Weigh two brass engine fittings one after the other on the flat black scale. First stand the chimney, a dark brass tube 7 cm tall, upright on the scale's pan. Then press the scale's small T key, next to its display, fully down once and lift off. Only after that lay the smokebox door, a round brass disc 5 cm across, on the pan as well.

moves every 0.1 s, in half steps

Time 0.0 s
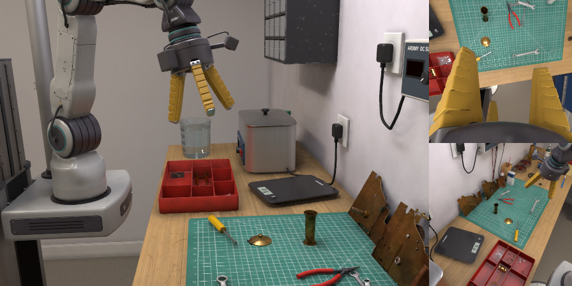C515 R492539453523596485518481404101e422476497

R501500498500500500460
R509506502498500499460
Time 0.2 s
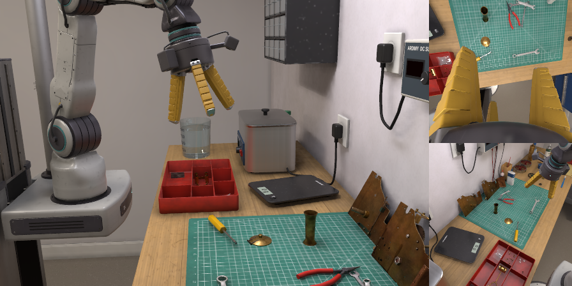C515 R492539453523596485518481404101e422476497

R521516506498498496460
R536528510498498493500
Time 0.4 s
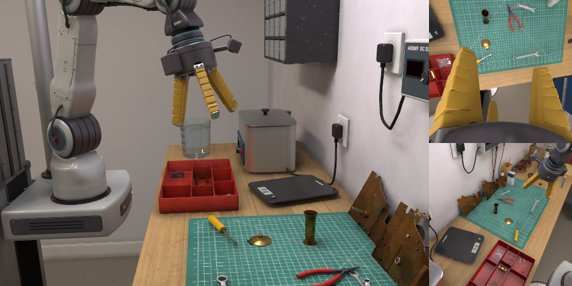C515 R495542454525596485519480404099e423476497

R547538514498496493500
R558548517496496489460
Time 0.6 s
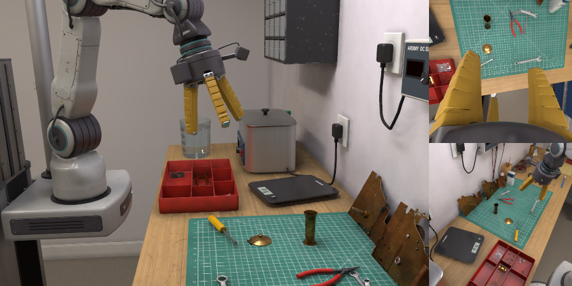C515 R500546455528595484520479404086e426477497

R570558521495496486466
R576562523497496485500
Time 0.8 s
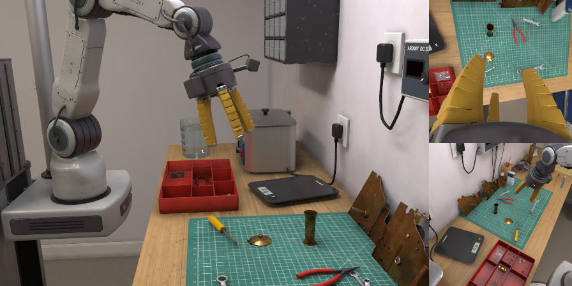C515 R508553457533593484520476405070e429478496

R579564522498496483500
R577568521498498483500
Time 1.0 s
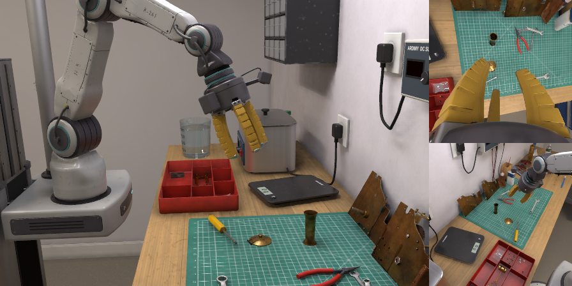C515 R516560460539591483520474405057e435480495

R575570520499500482500
R573572516499500482500
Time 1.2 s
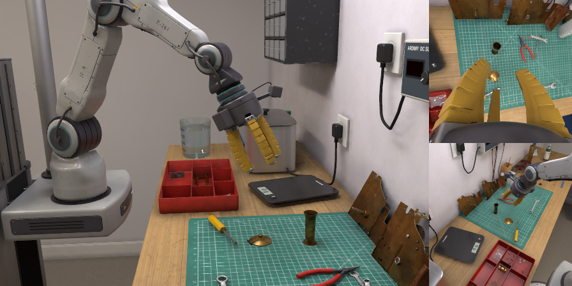C515 R524568461544588483518473405057e441482493

R569572512499502482500
R558570509501502483500
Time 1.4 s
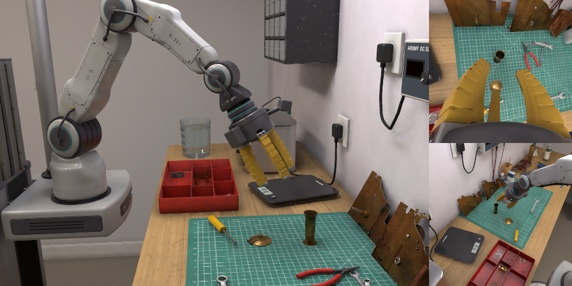C515 R532576462549585482515471405057e448486492

R548562504499504484500
R536552500500504487500
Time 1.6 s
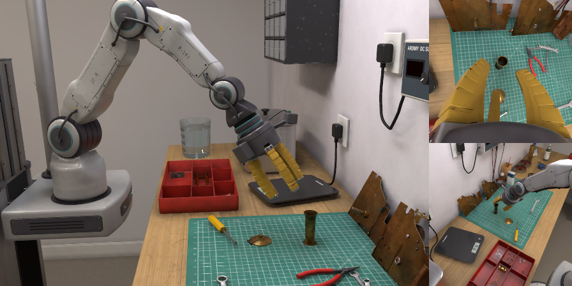C515 R535581463552583482513471405057e454490491

R524540498500502490500
R514524498499502494500
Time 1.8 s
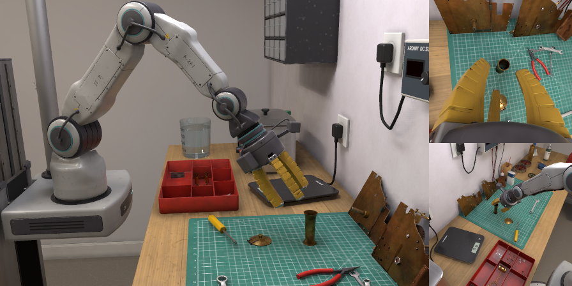C515 R538587462556581481511470405057e457493490

R506510499
hold
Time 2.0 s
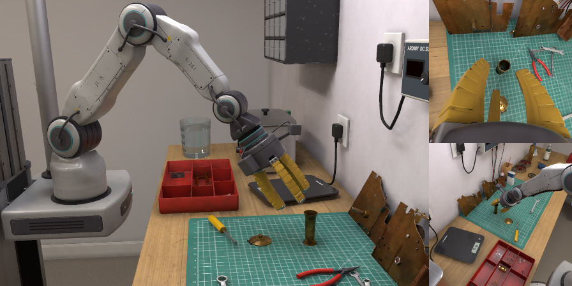C515 R539588462556581481510470405057e458494490

hold
R508510493
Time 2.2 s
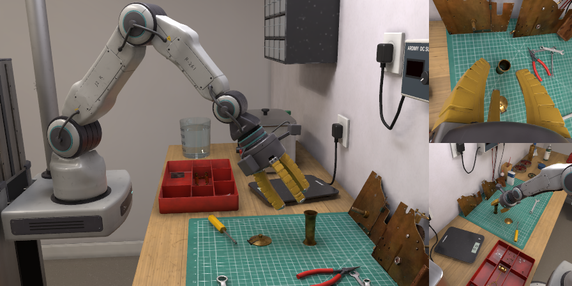C515 R539588462556581481510470405057e458494490

R514522488500502500500
R519534485
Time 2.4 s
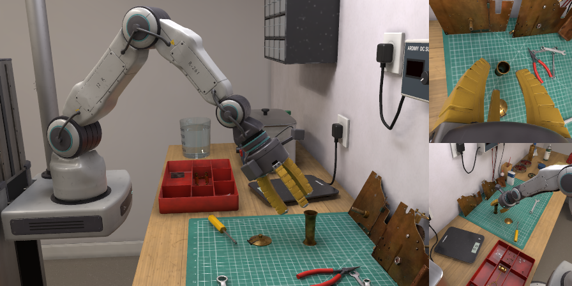C515 R541591461556581481510471405057e460496489

R522538484
R521536486
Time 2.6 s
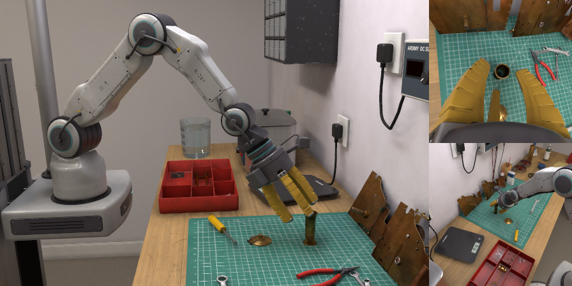C515 R544595459555581480510470405057e464499487

R517530491
R514522495
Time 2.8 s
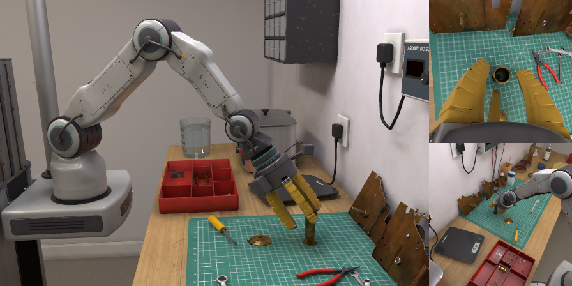C515 R545598458556581480510470405057e466502486

R510516497
R504508498
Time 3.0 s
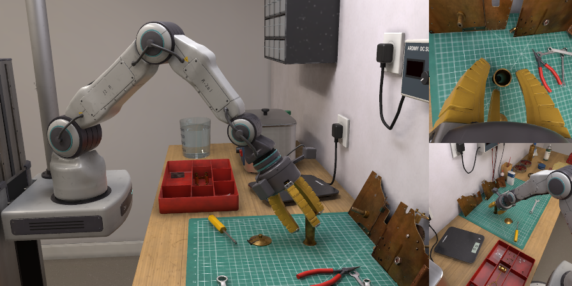C515 R546600458556581480510470405057e468504486

R501502498
hold
R498500499500500500460
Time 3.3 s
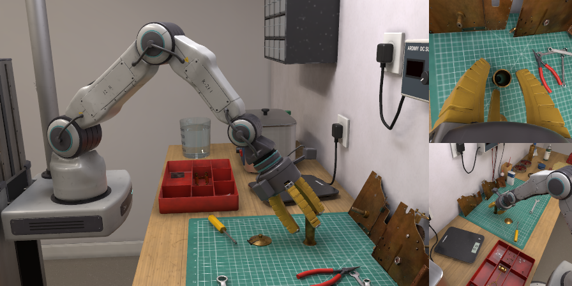C515 R546600458556581480510470405057e468504486

R500500500500500500460
R500500500500500500460
hold
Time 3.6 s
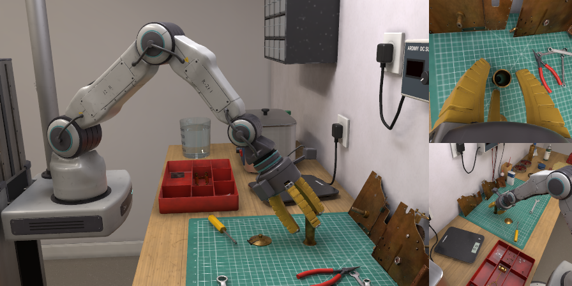C515 R546600458556581480510470405055e468504486

R498500499500500500460
R500500500500500500460
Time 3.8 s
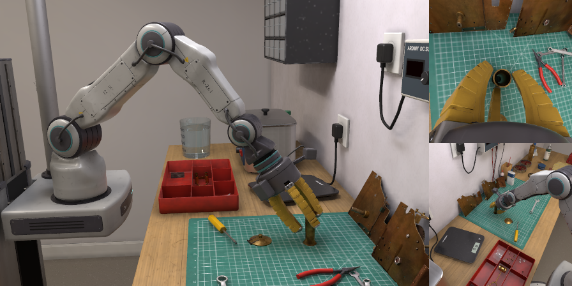C515 R546600458556581480510470405044e468504486

R500498500500500500460
hold
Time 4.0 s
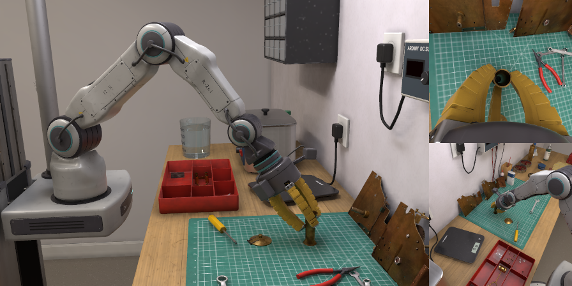C515 R546600458556581480510470405025e468504486

hold
hold
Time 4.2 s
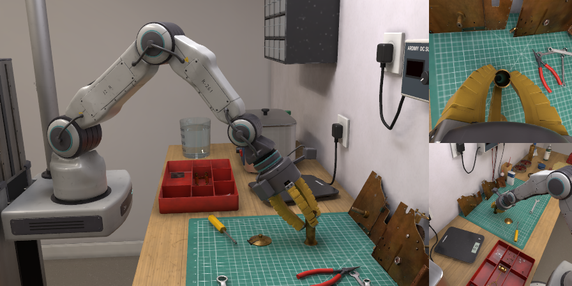C515 R546600458556581480510470405024e468504486

hold
hold
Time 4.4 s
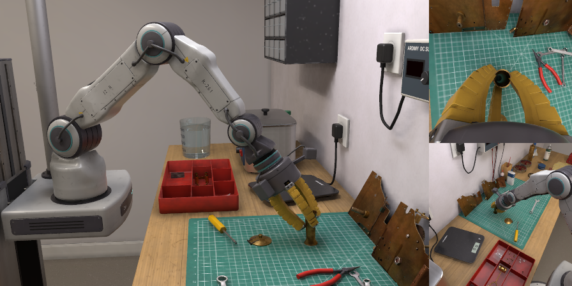C515 R546600458556581480510470405024e468504486

R500484503
R500466507
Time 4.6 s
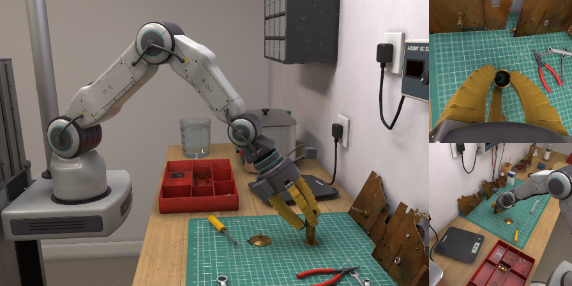C515 R546599458556581480510470405024e467503486

R501450518500498500500
R504442531500494500500
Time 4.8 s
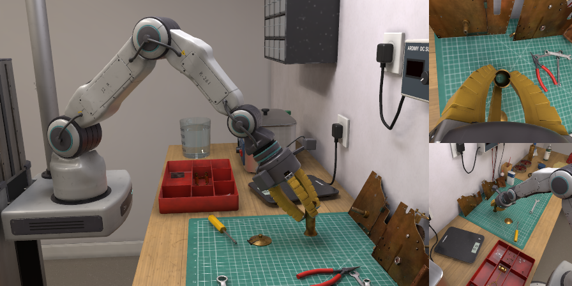C515 R546593460556581481510471405024e465500488

R510442556500488500500
R512454580500484500500
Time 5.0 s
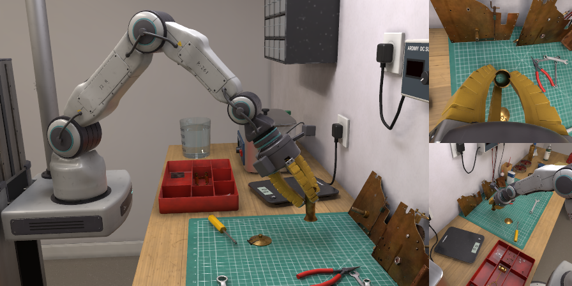C515 R547587466557581483514470406024e463497491

R514474594500482500500
R517492603500480500500
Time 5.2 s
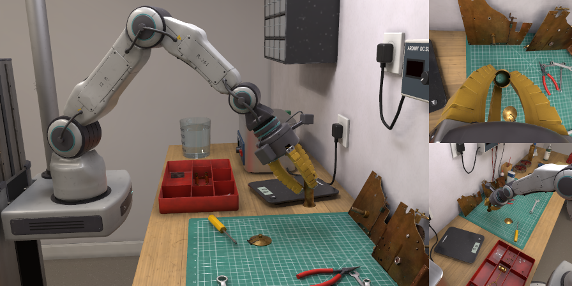C515 R549584476558581487521470407024e461495495

R519498607500478500500
R517500609500478500500
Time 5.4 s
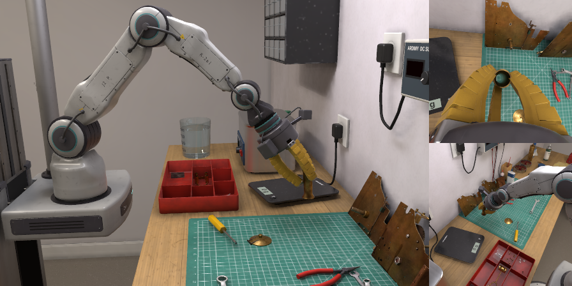C515 R550584487558581492528470409024e462495499

R516500608500480500500
R514500609502480501500
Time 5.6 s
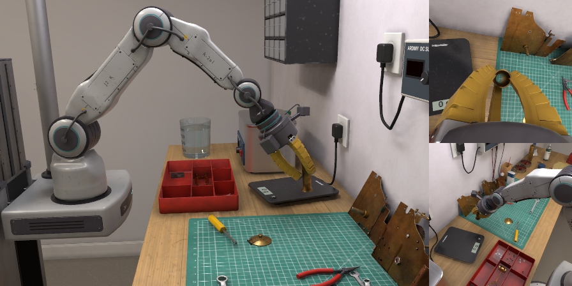C515 R552584496559581495534470411024e463495504

R514498609500480500500
R514500607500480500500
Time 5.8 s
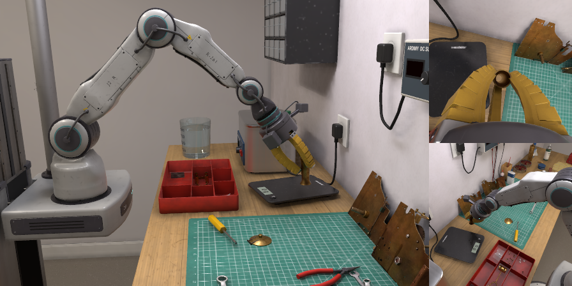C515 R553584507559581500541470414024e464496508

R514500607500480500500
R514500607500480500500
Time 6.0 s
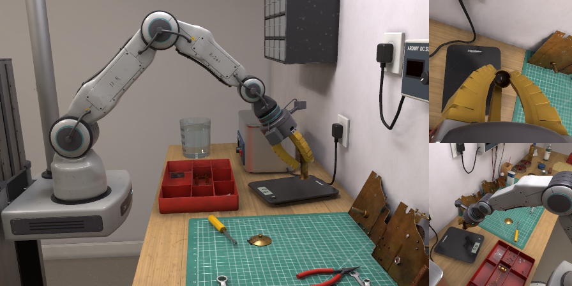C515 R555584522558581505549470418024e465497513

R513504601501482498500
R512512593501484498500
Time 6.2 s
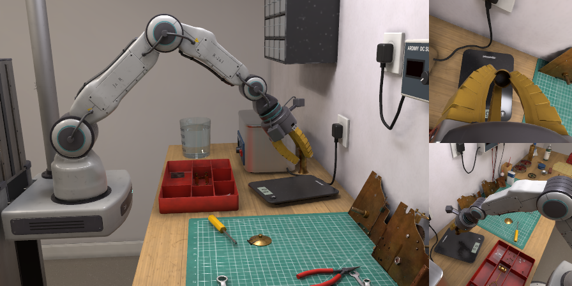C515 R557584533558581510555470422024e466499517

R510522576500486500500
R507528556500490500500
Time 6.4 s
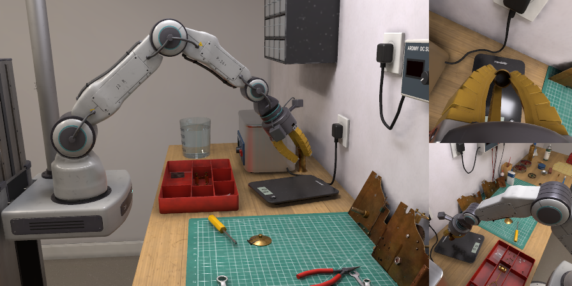C515 R558587541557581513559470425024e468502521

R504528538501494498500
R502524524501496498500
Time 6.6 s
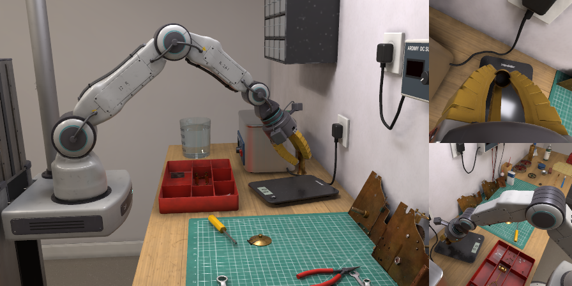C515 R559590546557581514561470426024e470504523

R500514510
hold
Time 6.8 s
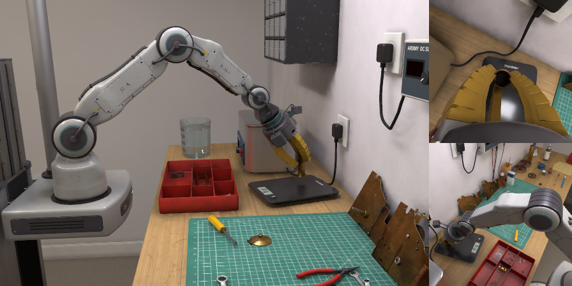C515 R559592547557581515561470427024e471505524

hold
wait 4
R498498496
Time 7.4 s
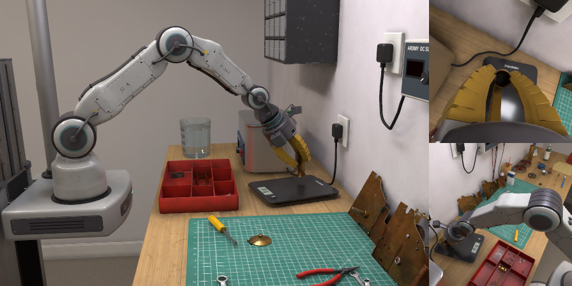C515 R559592547557581515561470427024e471505524

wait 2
R500498497
hold
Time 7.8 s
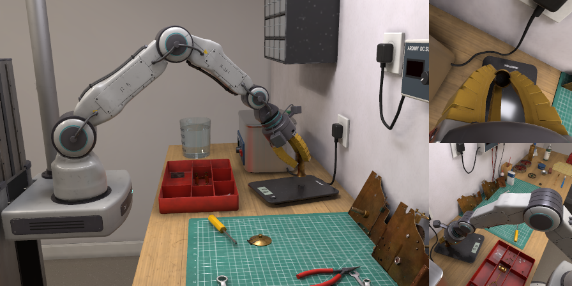C515 R559592547557581515561470427024e471505524

R500502497
R500512497
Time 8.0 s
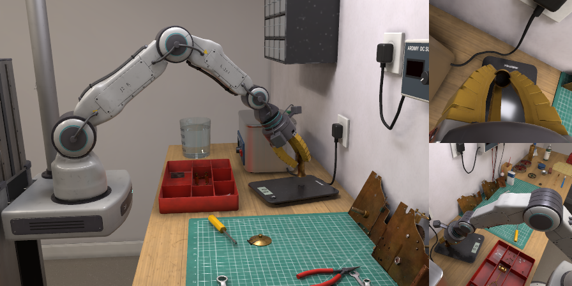C515 R559592547557581515561470427024e471505524

R500518497
R500516497
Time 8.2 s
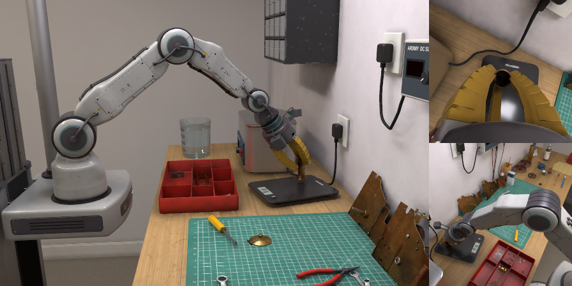C515 R559594547557581515561470427024e471506524

R498512499
R498510499
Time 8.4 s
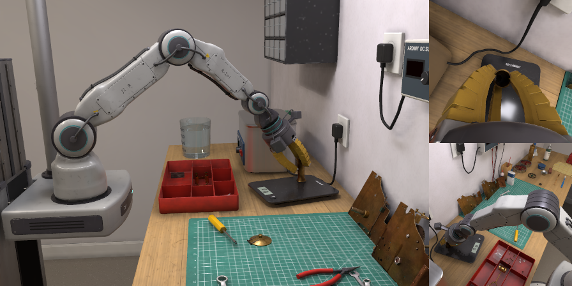C515 R559596547557581515561470427024e472507524

R500506500500500500524
hold
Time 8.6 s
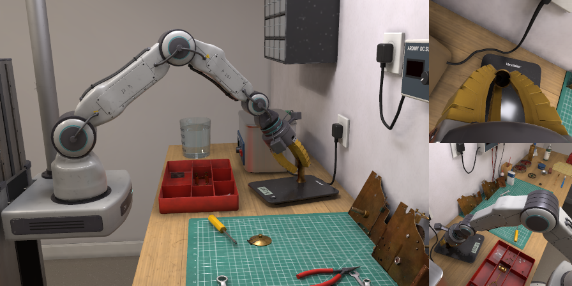C515 R559596547557581515561470427024e472507524

R500500497
hold
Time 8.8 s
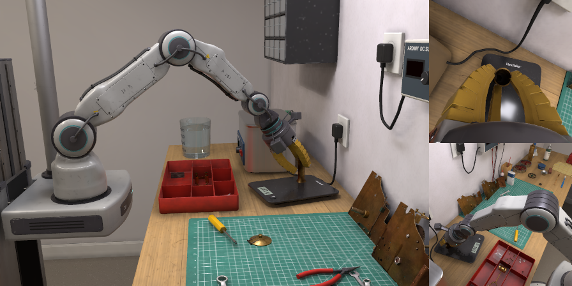C515 R559596547557581515561470427031e472507524

hold
hold
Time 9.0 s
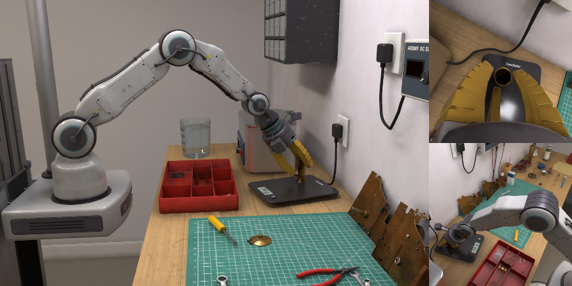C515 R559596547557581515561470427048e472507524

hold
hold
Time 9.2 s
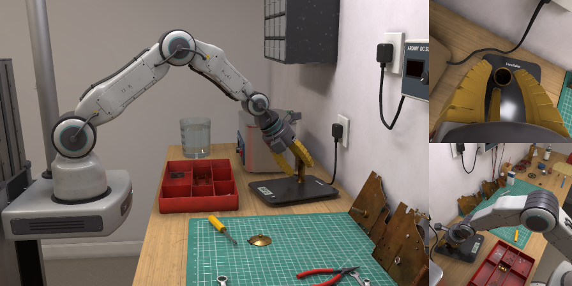C515 R559596547557581515561470427049e472507524

hold
hold
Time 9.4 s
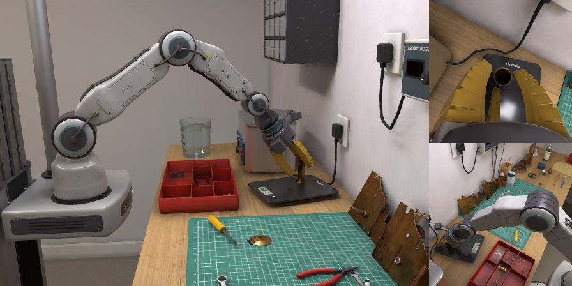C515 R559596547557581515561470427049e472507524

R492484497
R480470493500500500460
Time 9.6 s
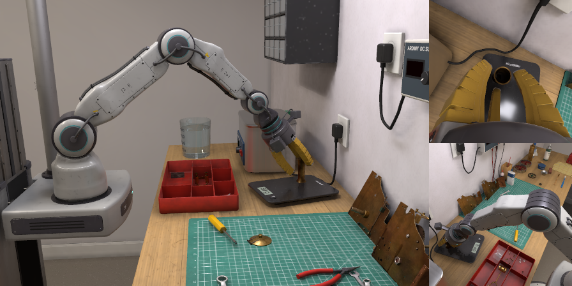C515 R558594547557581515561470427049e471506524

R467460480499502502460
R458460463500504503460
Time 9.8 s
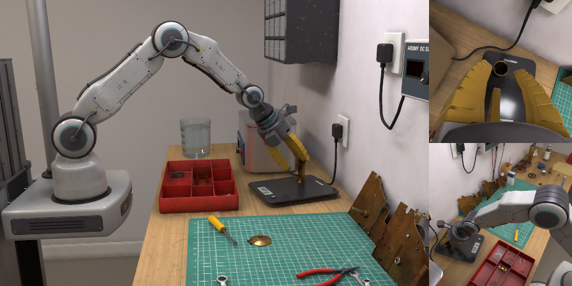C515 R555591545557581514561470427049e468502523

R453480439500510503500
R451506419500514503500
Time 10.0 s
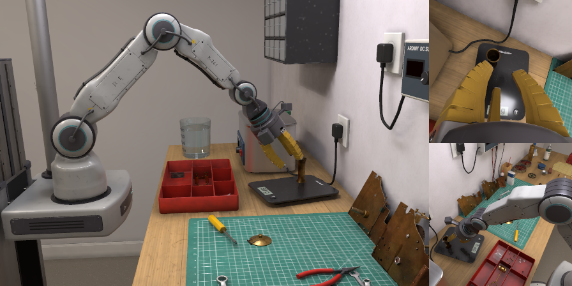C515 R548588537557582512558471424041e464497520

R454520415500514503460
R459522418500514503463
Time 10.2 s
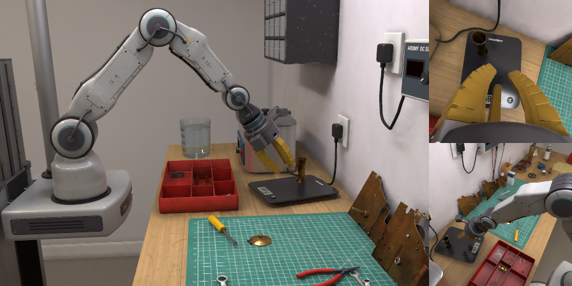C515 R543591528557582508553471420024e462495516

R465524428500514503500
R471530440500512503500
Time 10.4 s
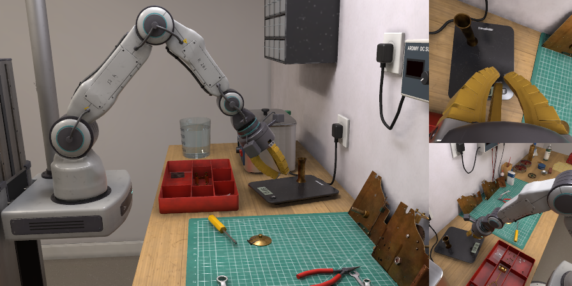C515 R540593523557582506550472418011e461494513

R478538456499508502500
R488544470499504502500
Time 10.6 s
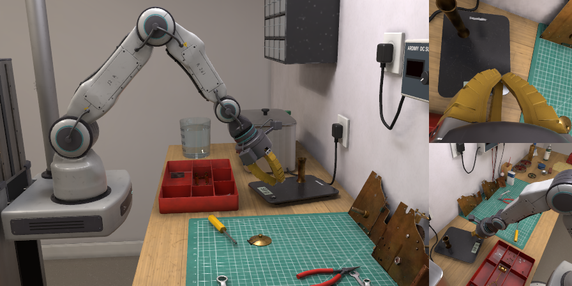C515 R538598517556583504548472417001e462495512

R495542484
R499534492
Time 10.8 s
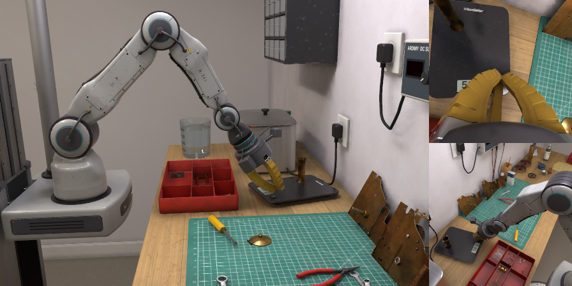C515 R537603516556583504547472417001e465497511

R498526496
R500518497
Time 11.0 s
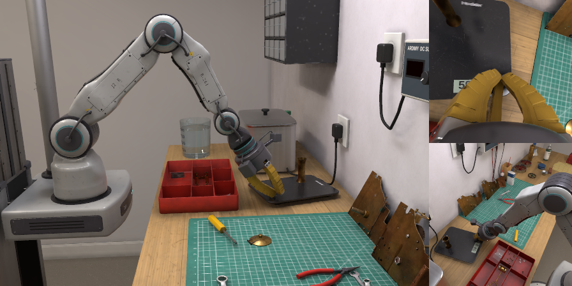C515 R537605516556583504547472417000e467499511

R501510498
hold
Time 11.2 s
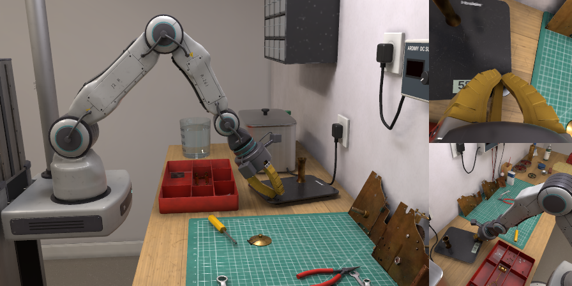C515 R537605516556583504547471417000e467499511

hold
R498492499
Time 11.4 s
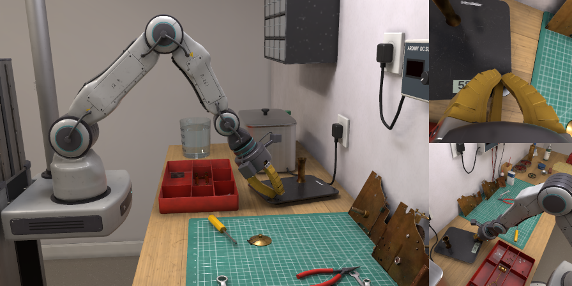C515 R537605516556583504547472417000e467499511

R495476496500502503500
R492456491501504506500
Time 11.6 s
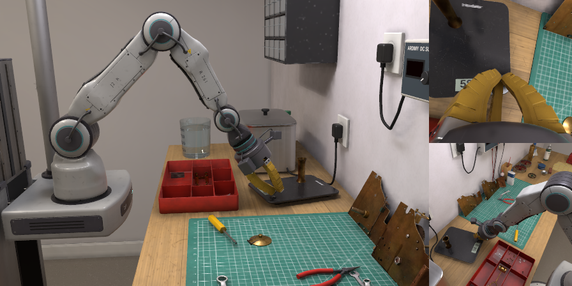C515 R537603516555583503547472416001e465497511

R490444480501506508523
R483450457502512514500
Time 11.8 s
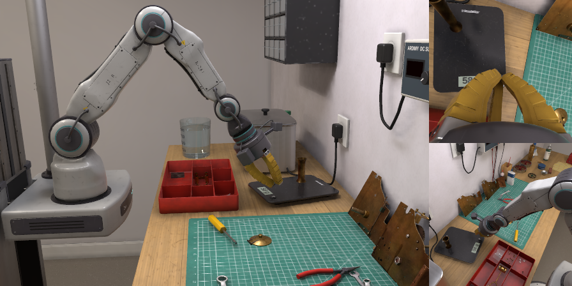C515 R536597514553585503546474415001e461494510

R477462435503520520500
R476476423503524522500
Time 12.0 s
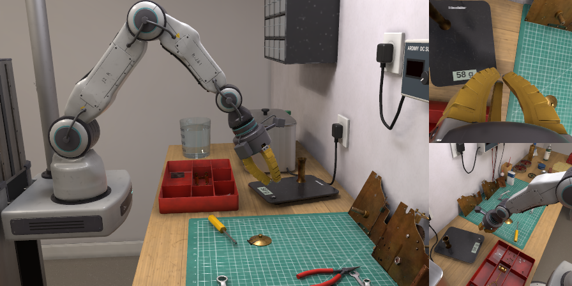C515 R533592507547588500542478412008e458491507

R476488419505524524500
R476494416505524524500
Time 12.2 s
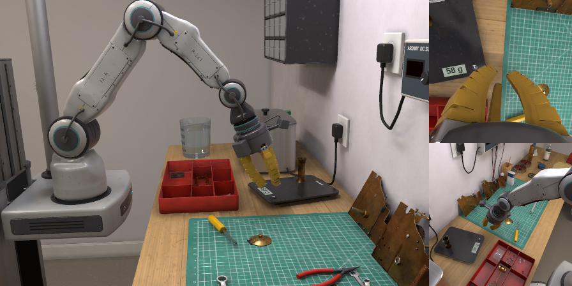C515 R530591497536593497533484407024e458491504

R477494415505524524500
R477494415506526522500
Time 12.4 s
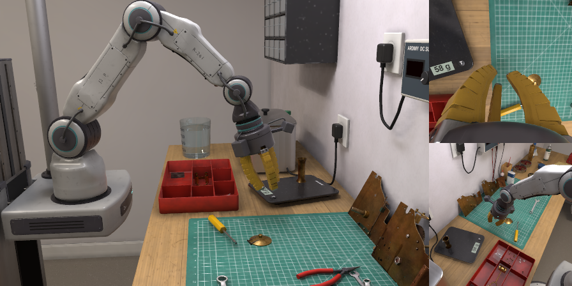C515 R528590488528596495525488404024e458491500

R476496416506526522500
R475502418506524522500
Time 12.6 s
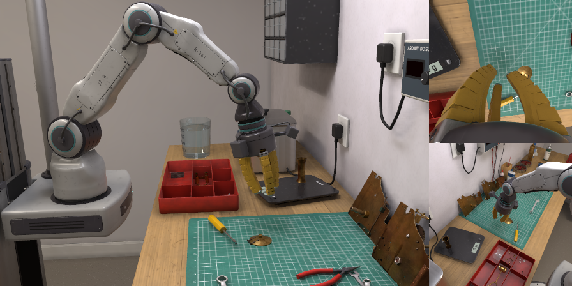C515 R525590479519598495517492402024e459493496

R475508421507524523500
R479512429507522520500
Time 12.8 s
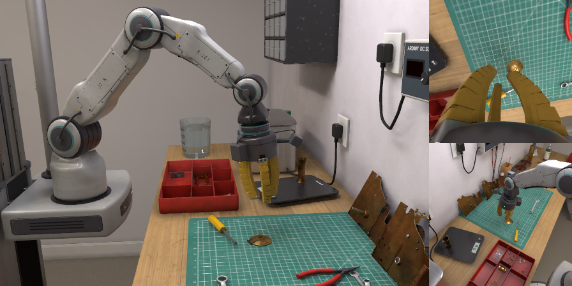C515 R523590472512599496510495401024e461496491

R482516438507520518500
R485518453505516514500
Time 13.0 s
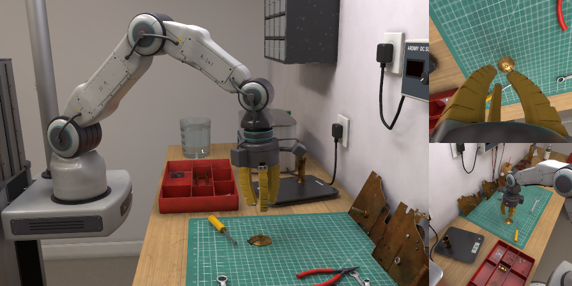C515 R521593464503600499501499400024e464499486

R490518467504512511500
R493510482
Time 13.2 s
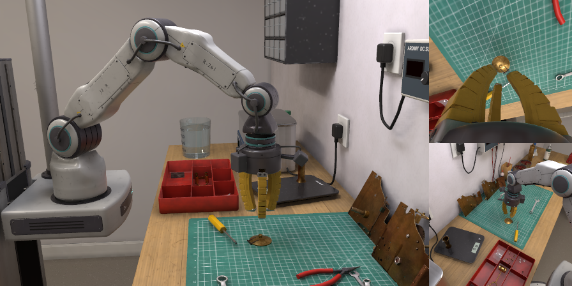C515 R520594461500600500497500400024e465502484

hold
R500500500
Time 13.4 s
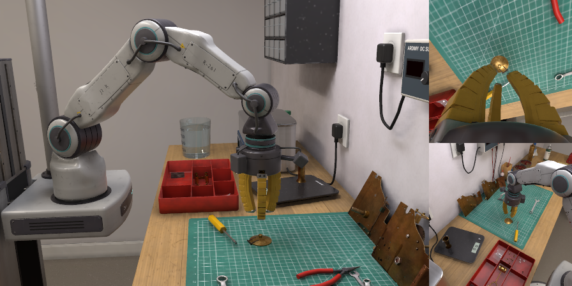C515 R520594461500600500497500400024e465502483

hold
hold
hold
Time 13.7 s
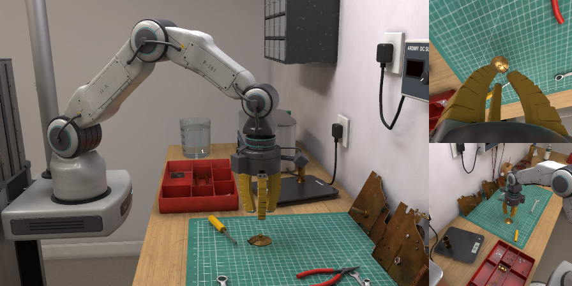C515 R520594461500600500497500400024e465502483

R500500503
hold
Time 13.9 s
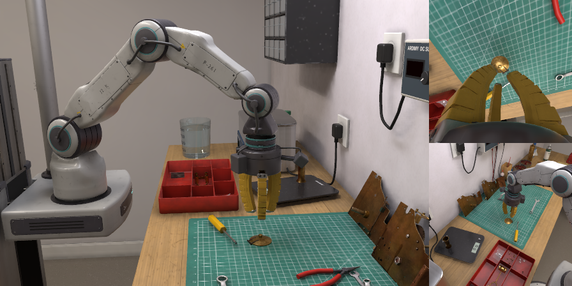C515 R520595461500600500497500400024e466502483

hold
R500500500
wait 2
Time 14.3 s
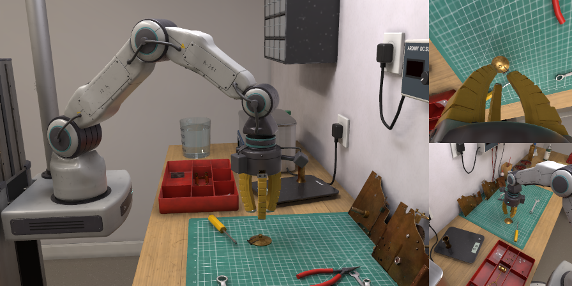C515 R520595461500600500497500400024e466502483

R500516500
R500534500
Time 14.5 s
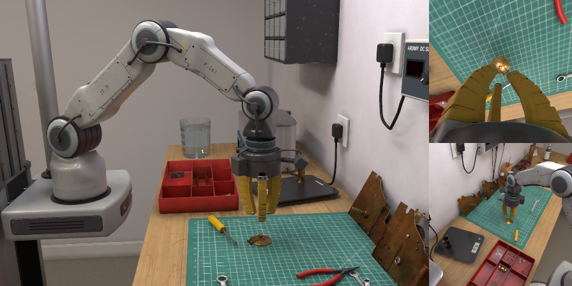C515 R520597461500600500497500400024e466503483

R500544500
R500546500
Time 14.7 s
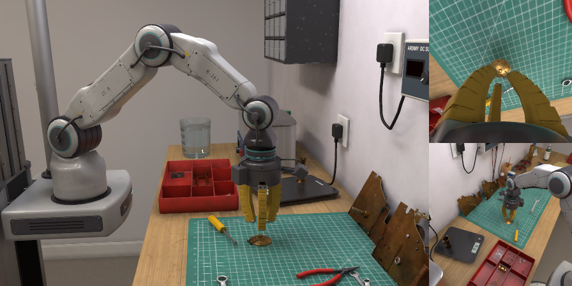C515 R520601461500600500497500400024e468505483

R500542500
R500536500
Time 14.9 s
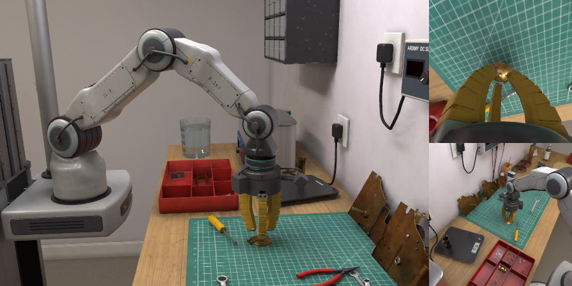C515 R520607461500600500497500400024e469507482

R500526500
R500518500
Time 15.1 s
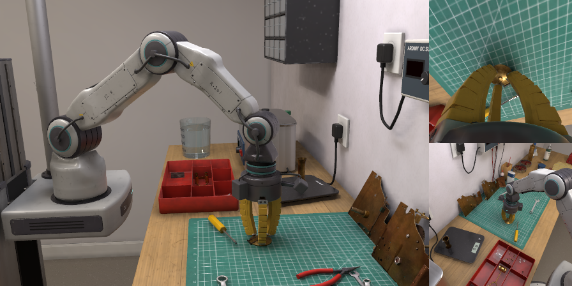C515 R520609461500600500497500400024e470509481

R498510499
hold
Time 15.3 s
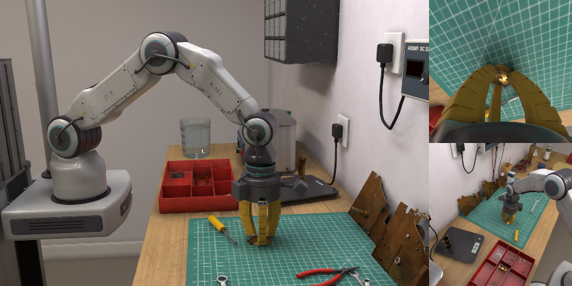C515 R520609461500600500497500400024e471509481

hold
R500504500500500500490
R500504500500500500490
R500504500500500500490
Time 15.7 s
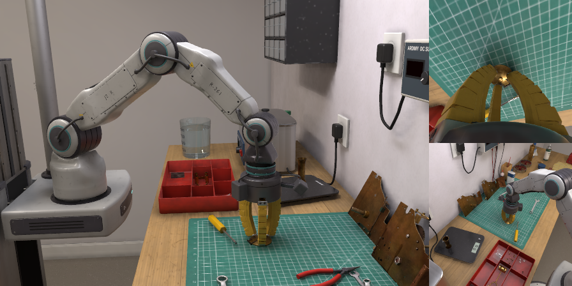C515 R520609461500600500497500400024e471509481

hold
hold
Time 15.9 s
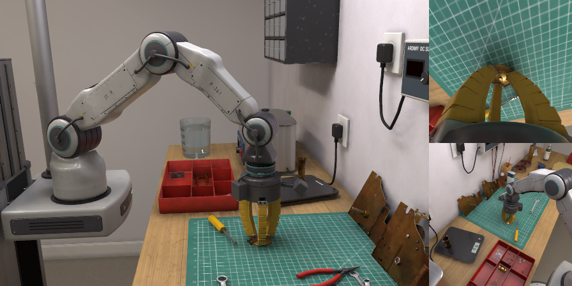C515 R520609461500600500497500400023e470509481

R498506499500500500490
R500508500500500500491
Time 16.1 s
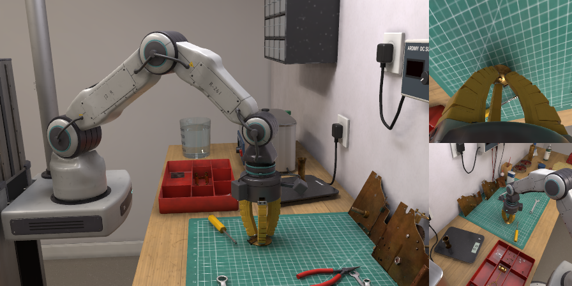C515 R520609461500600500497500400014e470509481

R500506500500500500485
hold
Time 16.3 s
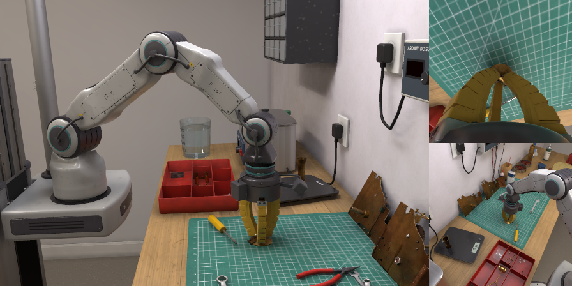C515 R520609461500600500497500400008e470509481

hold
R500506500
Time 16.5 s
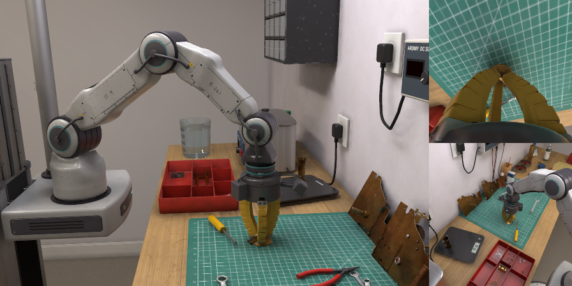C515 R520609461500600500497500400006e470509481

hold
hold
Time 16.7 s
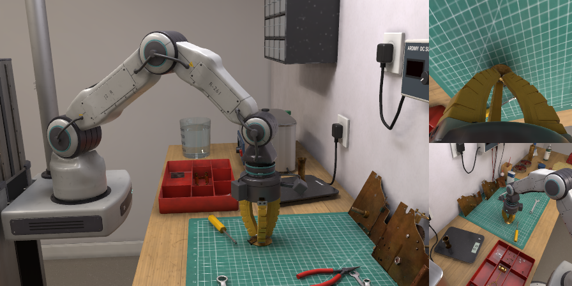C515 R520609461500600500497500400006e470509481

R500490503
R502472507502498501500
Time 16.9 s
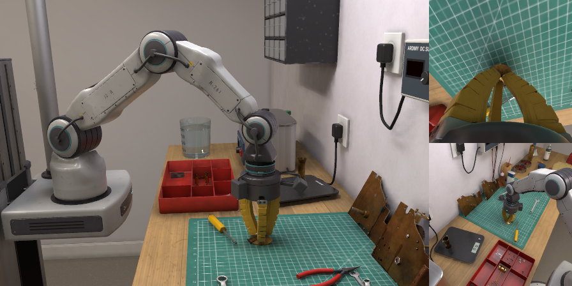C515 R520608462500600500498500400006e470508482

R509450517500496500500
R517440531500492500500
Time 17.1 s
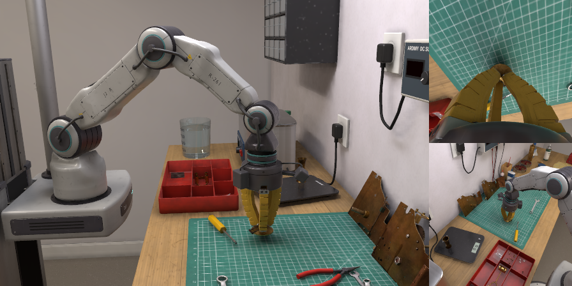C515 R521602464500600500500500400005e469506483

R527448553500486500500
R538462575500480500500
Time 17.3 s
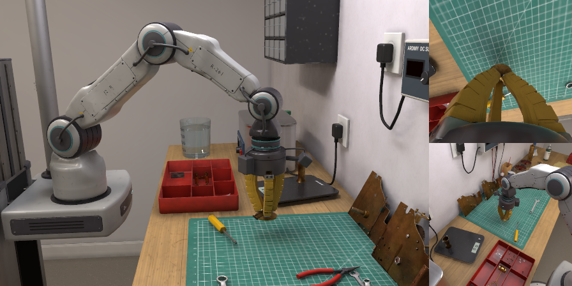C515 R525597471500600500506500400005e468504487

R546480588500478500500
R548496592500478500500
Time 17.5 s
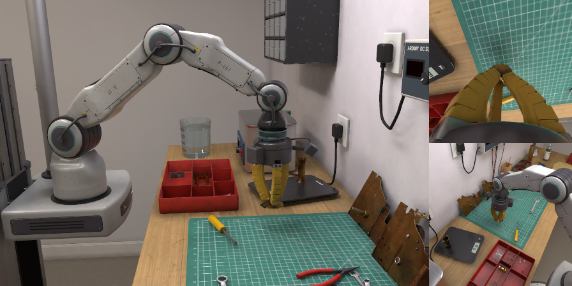C515 R530595481500600500515500401005e470504492

R547502594500476500500
R548500592500476500500
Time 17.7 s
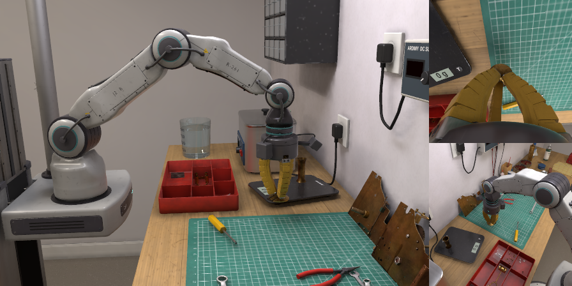C515 R535595492500600500524500403005e474507498

R548500592500480500500
R547500589500480500500
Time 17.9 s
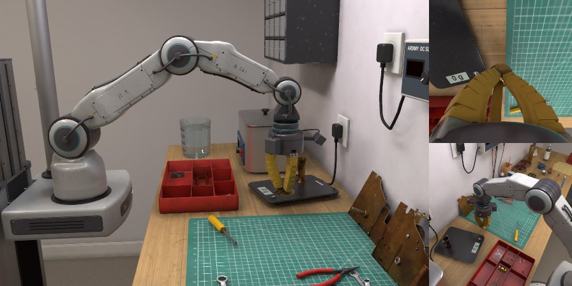C515 R540595502500600500531500405005e477511503

R542500583500482500500
R538500575500484500500
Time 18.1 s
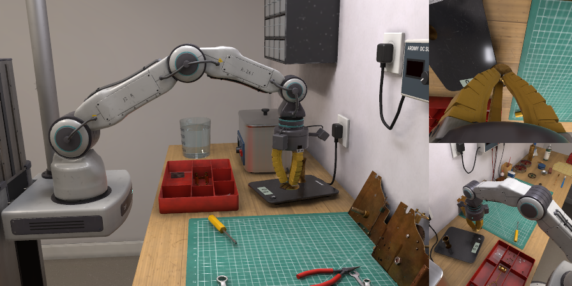C515 R544595509499600500536500407005e480516508

R535506567501486498500
R529512557501488498500
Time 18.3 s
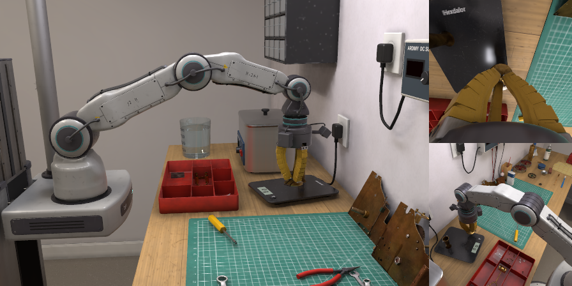C515 R549596519500600500542500409005e483522512

R523522545501492498500
R520530533500494500500
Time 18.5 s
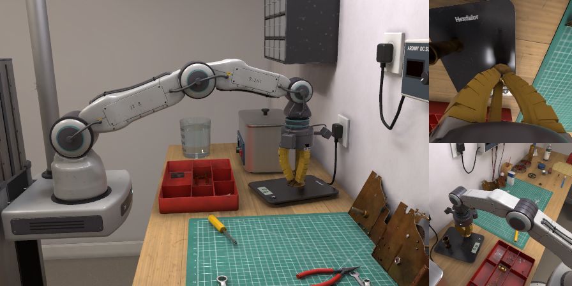C515 R551599523500600500545500411005e485527515

R513532523500496500500
R506530512501496498500
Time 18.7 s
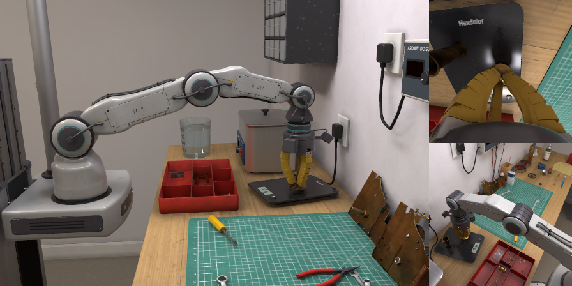C515 R552602526499600500546500411005e487532517

R504522505
R502516501
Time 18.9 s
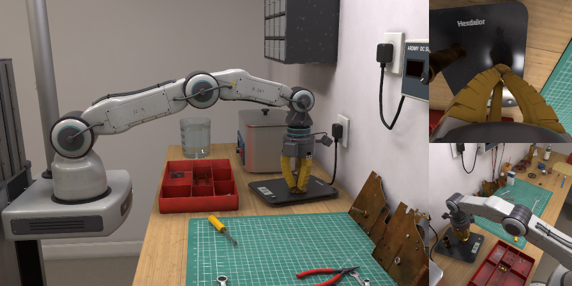C515 R553605526500600500547500412005e487534518

R502508501500500500500
hold
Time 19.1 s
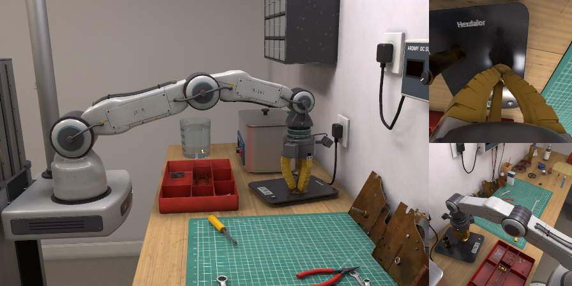C515 R553605526500600500547500412006e487535518

hold
hold
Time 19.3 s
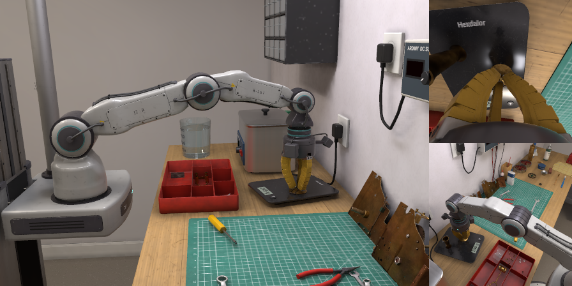C515 R553605526500600500547500412006e488535518

R498502499500500500511
hold
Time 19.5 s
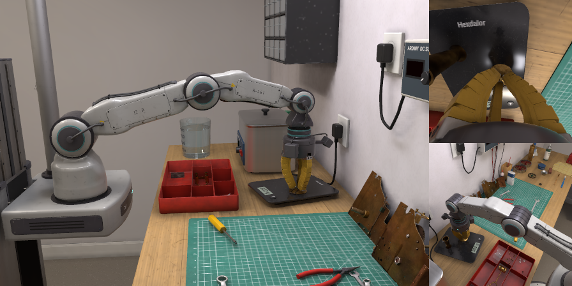C515 R553605526500600500547500412006e488535518

hold
hold
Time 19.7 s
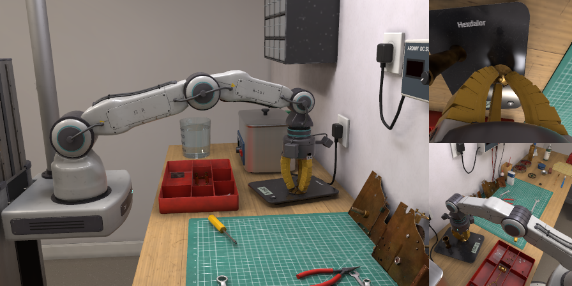C515 R553605527500600500547500412018e488535518

hold
hold
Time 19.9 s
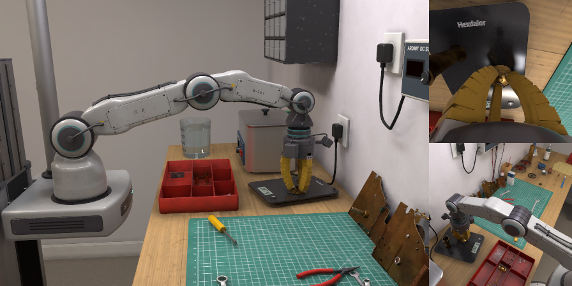C515 R553605527500600500547500412018e488535518

R497492498501500498511
R497480498500500497500
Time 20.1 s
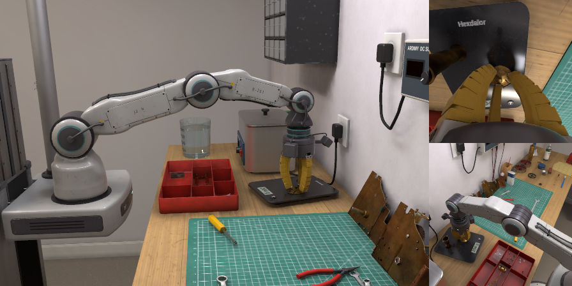C515 R553605526500600500547500412026e487534518

R497462498502500494500
R494446498502500491500
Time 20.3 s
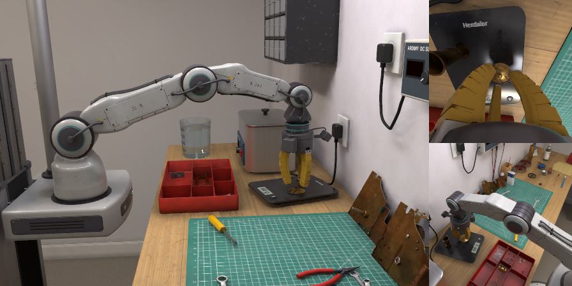C515 R552601526502600500547499412031e486530518

R487434497501500486539
R478430496503500480500
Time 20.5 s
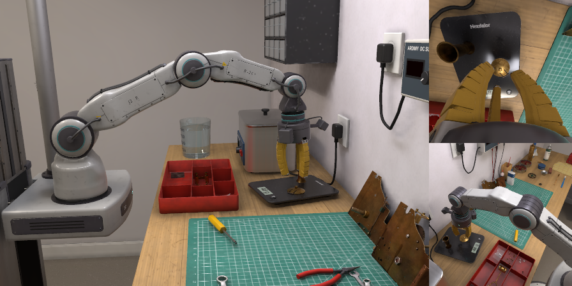C515 R551593526509600501547497412043e482521517

R469430494504500475500
R462436494505500471500
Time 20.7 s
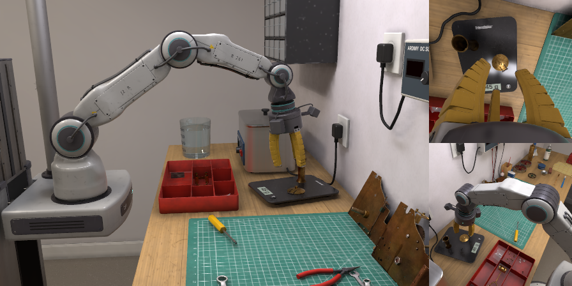C515 R547585526520598502546493412060e474508516

R455444493503500470500
R455452493503500470500
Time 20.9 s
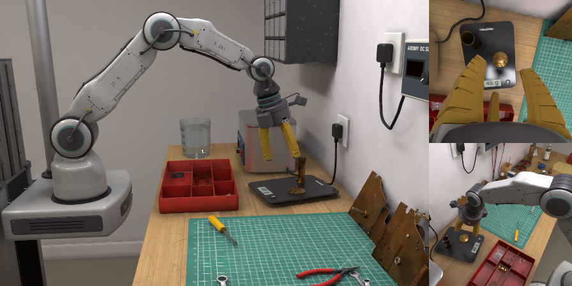C515 R542579525532595504545489412071e465497515

R459458494503500472500
R469468494503500480500
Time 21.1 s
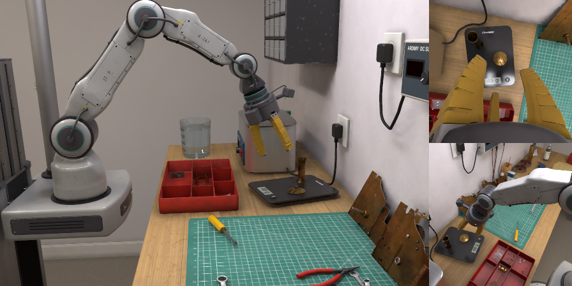C515 R539576525540592505544486411071e456490514

R480478497503500487500
R491490498
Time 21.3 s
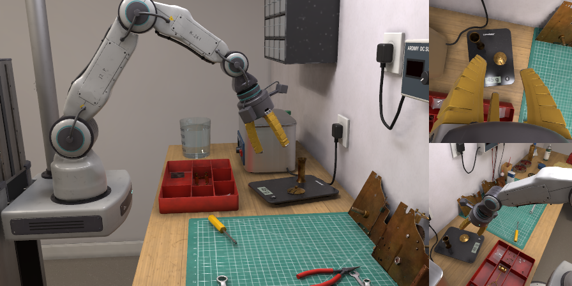C515 R536573524545589506543484411071e451487513

hold
R500502497
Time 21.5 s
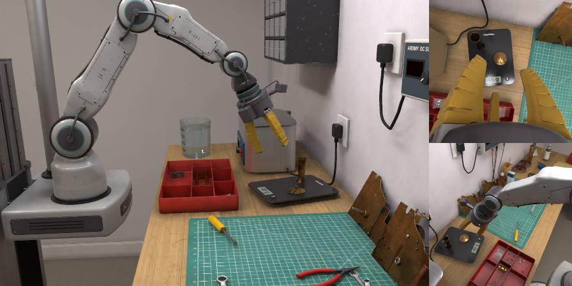C515 R536572524545589506543484411071e451486513

R500502497
R500500497500500500500
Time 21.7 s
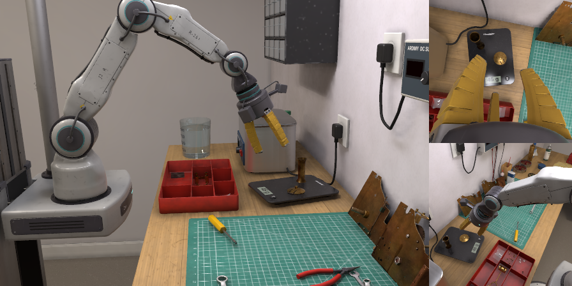C515 R536573524545589506543484411071e451486513

hold
hold
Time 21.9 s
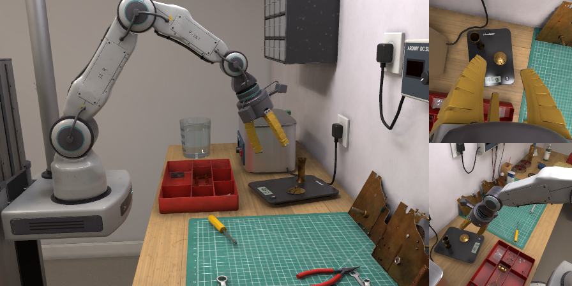C515 R536573524545589506543484411071e451486513

hold
hold
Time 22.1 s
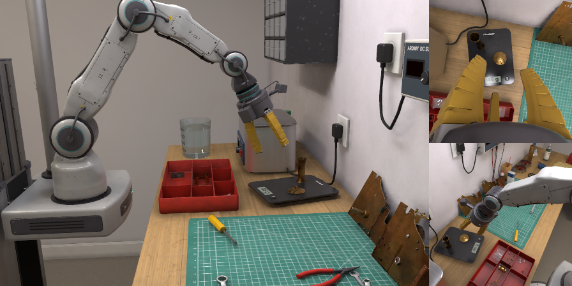C515 R536573524545589506543484411071e451486513

hold
hold
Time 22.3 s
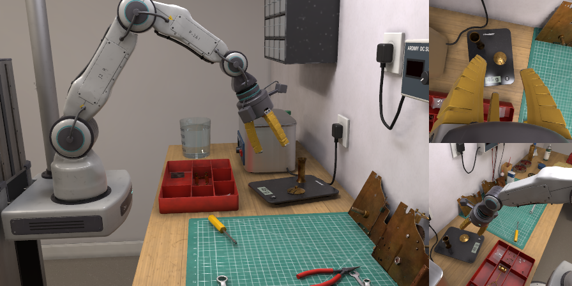C515 R536573524545589506543484411071e451486513

done
